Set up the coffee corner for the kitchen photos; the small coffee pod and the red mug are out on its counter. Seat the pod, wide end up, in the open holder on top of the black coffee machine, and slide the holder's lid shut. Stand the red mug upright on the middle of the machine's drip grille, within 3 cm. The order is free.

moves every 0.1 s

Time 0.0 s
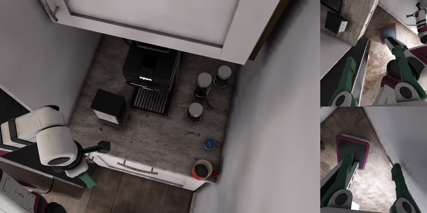C570 R517873178500600500550500414100e465791161 L446698281500600500550500414100e390661274

hold
L502501501498497499500
L506502503494493498500
L511504506489488496500
L517507509484482495500
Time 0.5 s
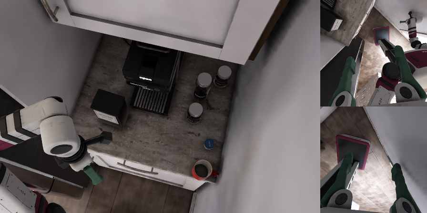C570 R517873177500600500550500414100e465791161 L450699283506599488562487422100e391662278

L520509512480478495500
L521511513478476495500
L522512512477476495500
L522512511477477495500
L522512511476477495500
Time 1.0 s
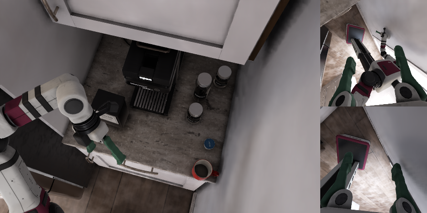C570 R517873178500600500550500414100e465791161 L462705290527585454584456469100e393674293

L523513511476477496500
L523513511476478496500
L523512511476478495500
L523511512475478495500
L523510512475479495500
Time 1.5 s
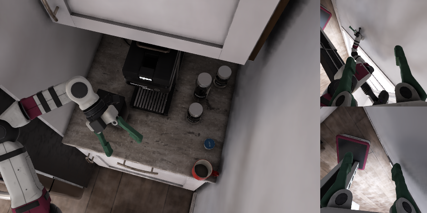C570 R517873178500600500550500414100e465791161 L474712297557554438581449530100e390691303

L522510512475479496500
L522509513475479496500
L521509514475479495500
L520509514474479496500
L518508515474480496500
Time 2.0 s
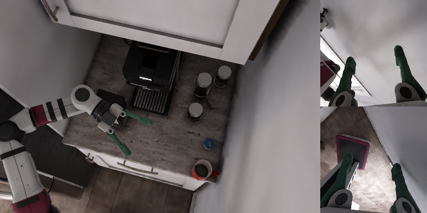C570 R517873178500600500550500414100e465791161 L485717304583519448556472578100e385710306

L516508516474480497500
L515509516473480497500
L513511515473481498500
L511512514472482499500
L510512514472483499500
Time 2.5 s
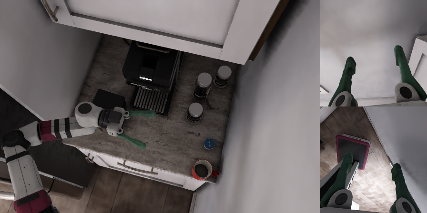C570 R517873178500600500550500414100e465791161 L492724313597495477523519595100e381730304

L508514513471484499500
L507515512470485499500
L506517509470486500500
L506518507470488501500
L506519506469489501500
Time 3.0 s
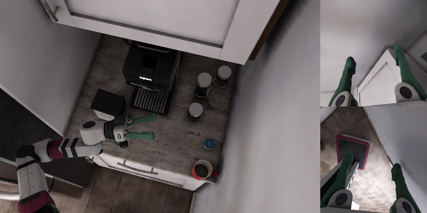C570 R517873178500600500550500414100e465791161 L495733319599489509501570572100e383752297

L505521504468490500500
L506522502468491500500
L507523501468492500500
L508524499468493500500
L509524497467494500500
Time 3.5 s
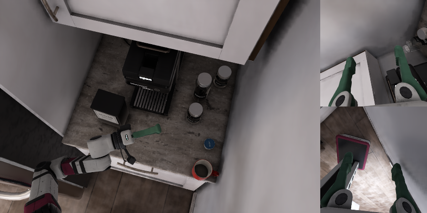C570 R517873178500600500550500414100e465791161 L499746320596500528495598517100e393772285

L511524495467495499500
L513526494468495499500
L515527492467495500500
L517527490467496500500
L519527487467496501500
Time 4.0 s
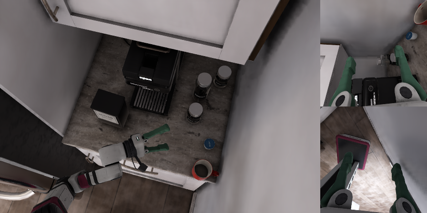C570 R517873178500600500550500414100e465791161 L507761316593517532499589455100e409784273

L521528485467496501500
L523529483467496502500
L524529482467496503500
L526530479467496504500
L527531477468496506500
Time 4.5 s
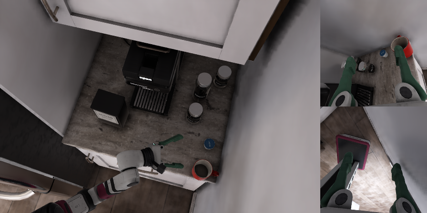C570 R517873178500600500550500414100e465791161 L521777305590539522503544410100e428788262

L527531475469496507500
L526531475470495508500
L522526478476496509500
L515519483483497508500
L508511490490498505500
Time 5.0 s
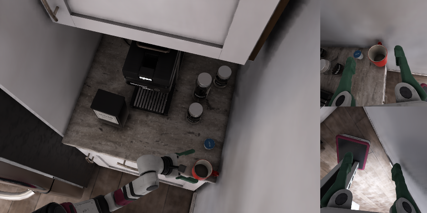C570 R517873177500600500550500414100e465791161 L533791294582557507507501400100e443786256

L502504497
hold
hold
hold
R500503500 L500503500
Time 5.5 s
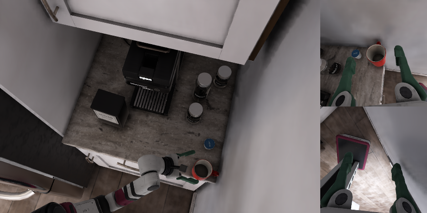C570 R517873178500600500550500414100e465791161 L533791294582557506508500400100e444786256

R500510500e500509500 L500510500e499509500
R500517500e500518500 L500518500e500518500
R500522500e500522500 L500522500e500522500
R500522500e501521500 L500522500e500521500
R500519500e499520500 L500519500e500520500
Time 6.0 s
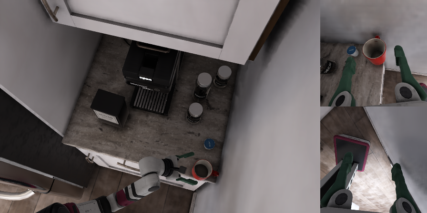C570 R517883177500600500550500414100e466799161 L533802294582558506507500400100e444794255

R500511500e498516500 L500511500e501515501
hold
hold
hold
hold
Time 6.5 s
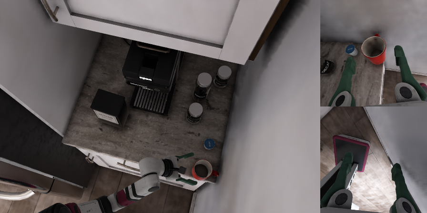C570 R517885178500600500550500414100e465803161 L533804294582557506507500400100e444798256

L505506500
L510511500
L515517500
L519521500
L519521500
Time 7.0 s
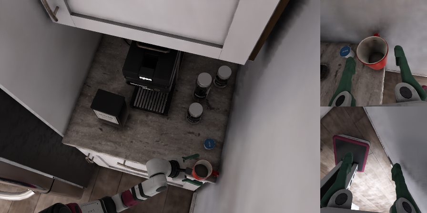C570 R517885177500600500550500414100e465803161 L540812294582558506507500400100e447797255

L516519501
L512515501
L509510500
L505505500
hold
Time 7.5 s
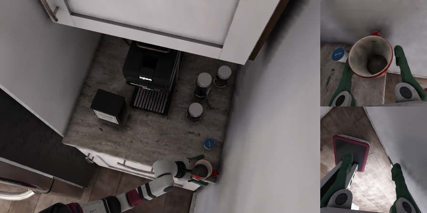C570 R517885178500600500550500414100e465803161 L546818294582557506507500400100e451795256

L499500500
L499500500500500500466
hold
hold
hold
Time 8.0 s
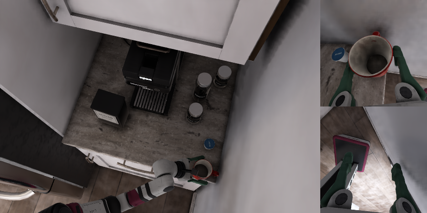C570 R517885178500600500550500414100e465803161 L545818294582557506507500400089e451795256

hold
hold
hold
hold
hold
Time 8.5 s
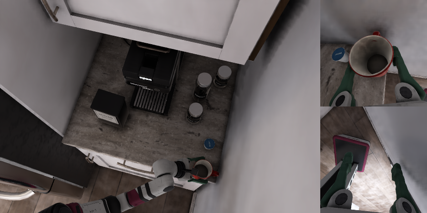C570 R517885178500600500550500414100e465803161 L545818294582557506507500400083e451795256

hold
L496493502
L491486506500498500500
L485479517500493499500
L480476528500488499500
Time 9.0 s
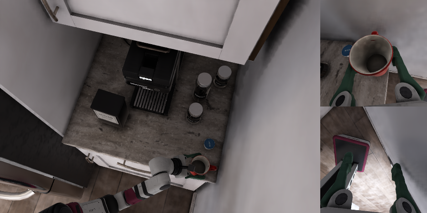C570 R517885178500600500550500414100e465803161 L540812300581557512515500401080e448796257

L476477535500485500500
L473482540500484500500
L472486543500483499500
L472489544500483499500
L471492543501483500500
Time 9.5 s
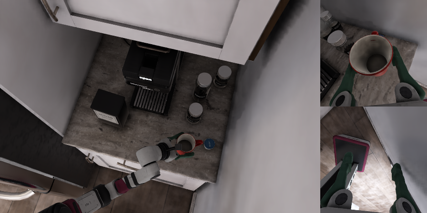C570 R517885178500600500550500414100e465803161 L525804322574557536544499410080e441796267

L471494543501483500500
L471495543501483500500
L471497544500483500500
L472498544500483500500
L472499544501483500500
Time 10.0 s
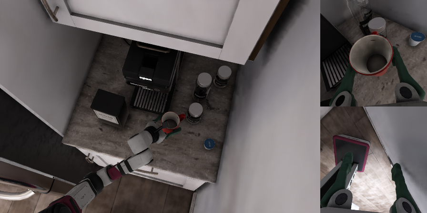C570 R517885178500600500550500414100e465803161 L509803347559557557570499429080e432793278

L473500544501483500500
L473500544500482500500
L473501544500482500500
L474503543501483501500
L476504541501484501500
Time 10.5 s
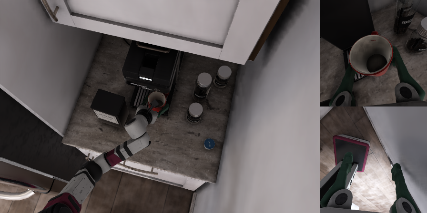C570 R517885178500600500550500414100e465803161 L494804371537557573589500455080e431787288

L479504536500486500500
L484503526500490500500
L490502516501493500500
L495501507
hold
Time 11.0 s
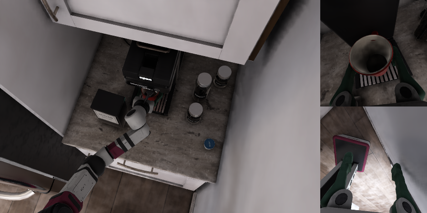C570 R517885178500600500550500414100e465803161 L488806382526557578595500468080e434782293

hold
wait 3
L500498498
L500498498
hold
hold
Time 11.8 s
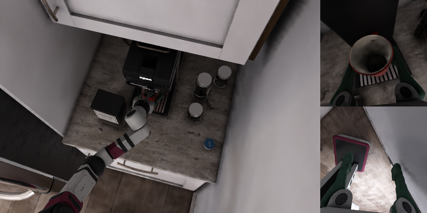C570 R517885178500600500550500414100e465803161 L488806382526557578595500468080e434782293

L502503505
L504506511
L504508509
L502507504
L500503500
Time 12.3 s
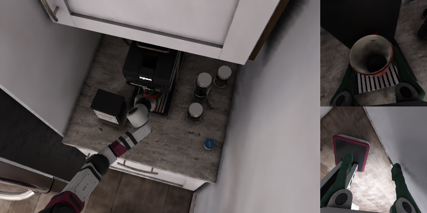C570 R517885178500600500550500414100e465803161 L489810386526557578595500468080e438780293

hold
L499501499
hold
L500502500499500501520
hold
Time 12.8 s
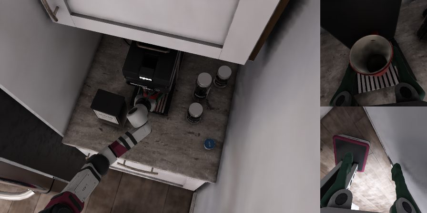C570 R517885177500600500550500414100e465803161 L489810385526557578595499468081e439779294

hold
L500501500
hold
hold
hold
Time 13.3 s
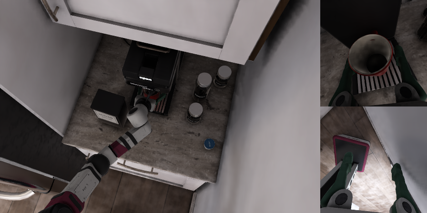C570 R517885178500600500550500414100e465803161 L489810385526558577595500468100e439779293

hold
hold
hold
hold
L500500501
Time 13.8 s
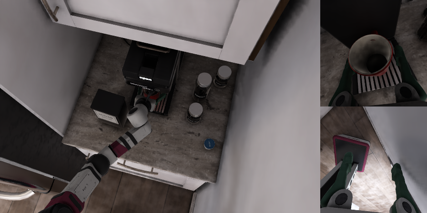C570 R517885178500600500550500414100e465803161 L489810385526558577595500468100e439779293

hold
hold
hold
L497497492
L494495482
L491493471500502500500
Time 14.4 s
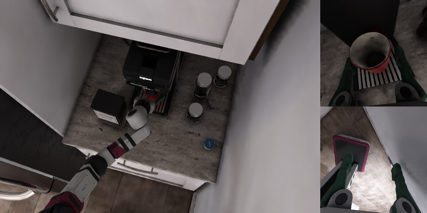C570 R517885178500600500550500414100e465803161 L488809382526558577595500468100e435782292

L493492463500505500500
L507494458499509500500
L523497457499513501500
L534499460499513501500
R501501500 L539500463498512501472
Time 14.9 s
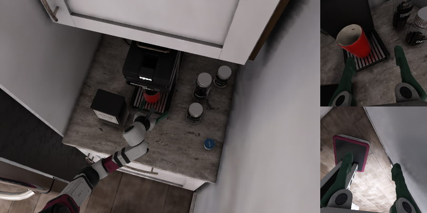C570 R517885178500600500550500414100e465803161 L495807360539559571588500452100e429791283

L542500464498512501500
L542500465499511501500
L541500467499510500500
L541500467499510500500
L541501467499510501500
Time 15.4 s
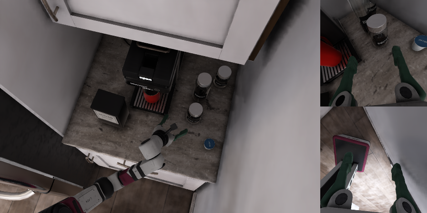C570 R517885178500600500550500414100e465803161 L520807340552561560575501434082e448792270

L542501468498511501500
L542502468498511501500
L541503469499511501500
L540505473499511500500
L537508478499511501500
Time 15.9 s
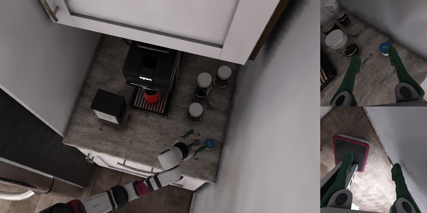C570 R517885178500600500550500414100e465803161 L541808325561563548562500421072e459788265

L526510488499509501500
L515510497499506500500
L506506501
L501502501500502500500
L499500500500501500500
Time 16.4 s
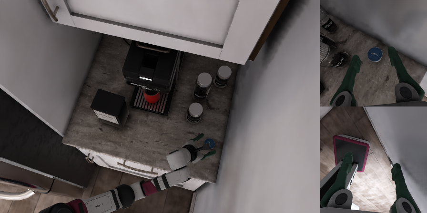C570 R517885178500600500550500414100e465803161 L550812322565564541553501415072e464784265

hold
L500500500
L504504502
L507509504
L510513507
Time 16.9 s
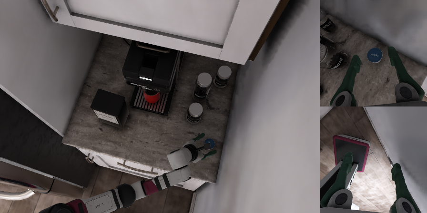C570 R517885178500600500550500414100e465803161 L551814323565564541553500415072e465783266

L512516508
L510513506
L506509504
hold
L500500500
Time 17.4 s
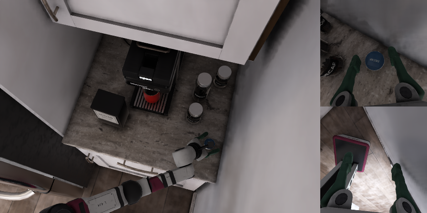C570 R517885178500600500550500414100e465803161 L556820326565564541553500415072e470776268

hold
L500500500499500500467
hold
hold
hold
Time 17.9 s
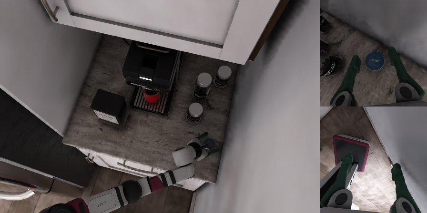C570 R517885178500600500550500414100e465803161 L556820326565565541553500415072e470776269

hold
hold
hold
hold
hold
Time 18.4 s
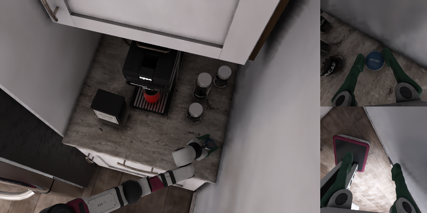C570 R517885178500600500550500414100e465803161 L555820326565565541553500415047e470776269

hold
hold
hold
L499491500
L498481502500499500500
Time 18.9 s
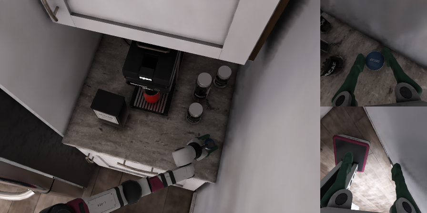C570 R517885178500600500550500414100e465803161 L555819326565565541553500415047e470777269

L496468506500497499500
L493458509500495499500
L490454512500494500500
L489451514501493500500
L488450515500493500500
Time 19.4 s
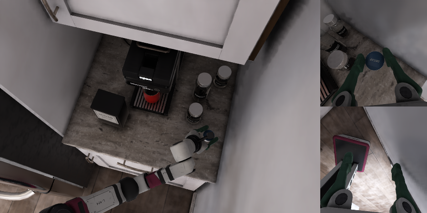C570 R517885178500600500550500414100e465803161 L551796331561564547561499421047e468777272

L487450516500493501500
L487451517500493501500
L486451518500493500500
L484452519500493500500
L483453519500493500500
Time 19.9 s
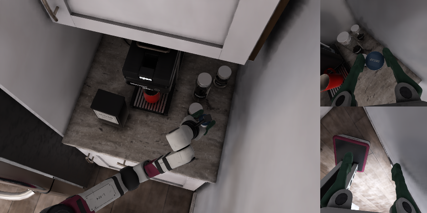C570 R517885178500600500550500414100e465803161 L543769340555564554571499429047e470767281

L482454520500493500500
L481455521500493501500
L480456522500492501500
L478457522500492500500
L476459524500492500500
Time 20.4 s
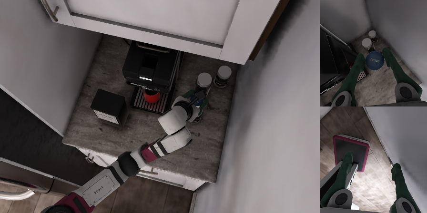C570 R517885178500600500550500414100e465803161 L532745352546564561580500440047e471751291

L473461526500491500500
L470465527500491500500
L468469528501491500500
L465474530501490500500
L463480532500489500500
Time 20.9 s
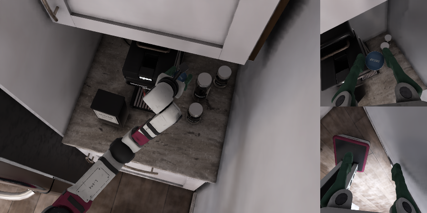C570 R517885178500600500550500414100e465803161 L513725369534564569590499456047e465734301

L460488533500489500500
L459495532501489500500
L460502530501490500500
L464507527500492500500
L474507519500494500500
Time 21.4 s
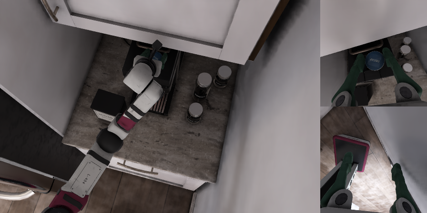C570 R517885178500600500550500414100e465803161 L493725384522564573596499472047e456732307

L483505512500496501500
L492503505
hold
hold
hold
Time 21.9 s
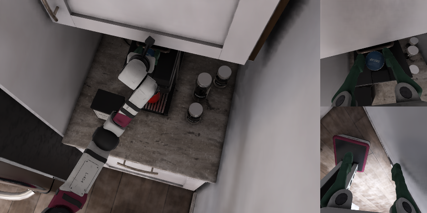C570 R517885177500600500550500414100e465803161 L488726387519564574597500475047e454733308

hold
hold
L502507502
L503515503
L502519502
L501520501
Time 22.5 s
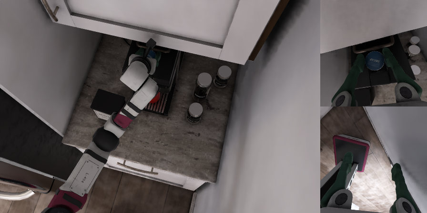C570 R517885177500600500550500414100e465803161 L489732388519564574597500475047e453736308

L500517501
L500512500
L500506499
hold
hold
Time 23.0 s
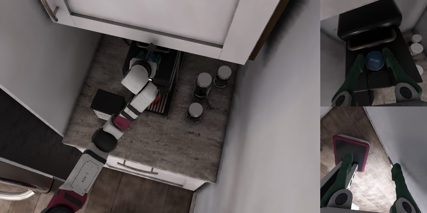C570 R517885178500600500550500414100e465803161 L489737388519564574597500475047e451741308

hold
L500500500500500500510
hold
hold
hold
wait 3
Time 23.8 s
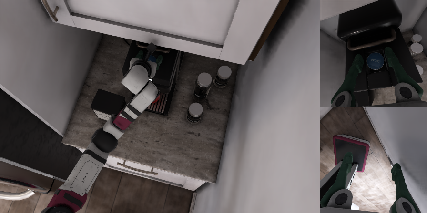C570 R517885178500600500550500414100e465803161 L489737388519565574597500475057e451741308

hold
L500496501502500499500
L500491502505500498500
L500487504508500498500
L501485506510500497500
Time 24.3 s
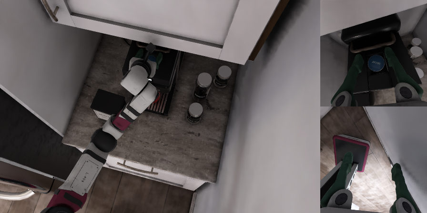C570 R517885178500600500550500414100e465803161 L490734389520559578597500475057e450742309

L503486511510500497500
L504490516509500498500
L505496517507500498500
L505501517505500499500
L504505512503500499500
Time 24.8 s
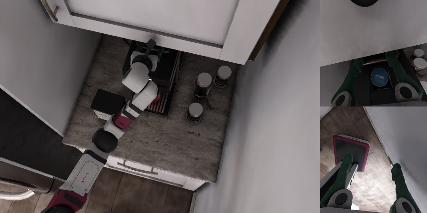C570 R517885178500600500550500414100e465803161 L491730397522546586597500475057e452740308

L503506507
L501504503
hold
hold
L497501492
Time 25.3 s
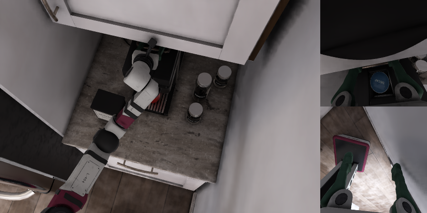C570 R517885178500600500550500414100e465803161 L492732399523545586597499475057e453740308

L495502483
L493502475499500501500
L491502470
L491503468
L490503467
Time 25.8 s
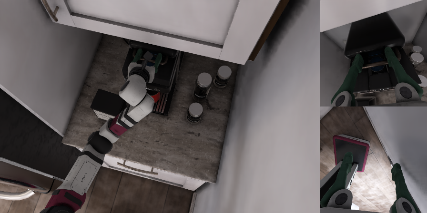C570 R517885177500600500550500414100e465803161 L489732385522545587597500475057e445751309

L490502467
L491502469
L493502475
L495502482
L497501487
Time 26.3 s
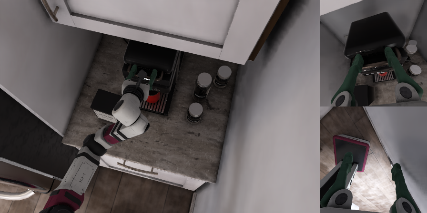C570 R517885177500600500550500414100e465803161 L484732370522545586597500475057e440757308

L497501489
L498501490
L498500492
L499499495
hold
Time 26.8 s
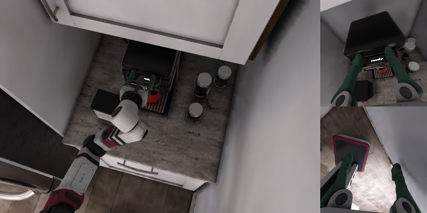C570 R517885178500600500550500414100e465803161 L483732365522546586597500475057e440758307

hold
L500492500502501500523
L500484498504503500500
L498477488506505498500
L495473478508508497500
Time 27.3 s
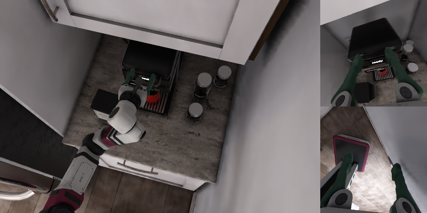C570 R517885178500600500550500414100e465803161 L483726363526541588596500471060e438756309

L493471474509509497500
L493472475509509497500
L495479481507507497500
L498487488504504498500
L500494495502502499500
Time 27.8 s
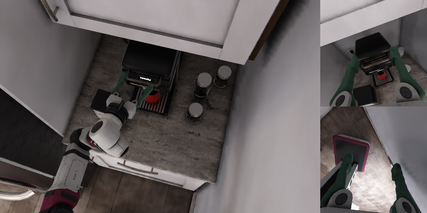C570 R517885177500600500550500414100e465803161 L480714352540526588591501459080e429752312

hold
hold
hold
hold
hold
hold
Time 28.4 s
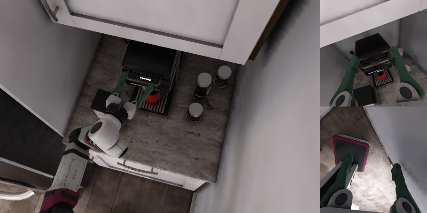C570 R517885178500600500550500414100e465803161 L480713352541526588591500458080e429752312

hold
hold
hold
hold
L500500499
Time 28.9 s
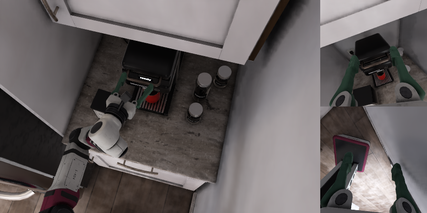C570 R517885178500600500550500414100e465803161 L481713352540526588591501458080e428752312

hold
hold
hold
hold
hold
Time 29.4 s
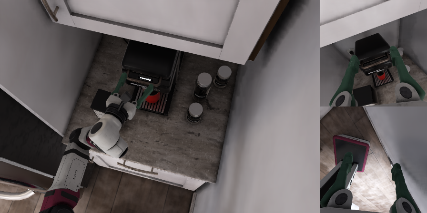C570 R517885178500600500550500414100e465803161 L481713351540526588591501458080e429752312

done
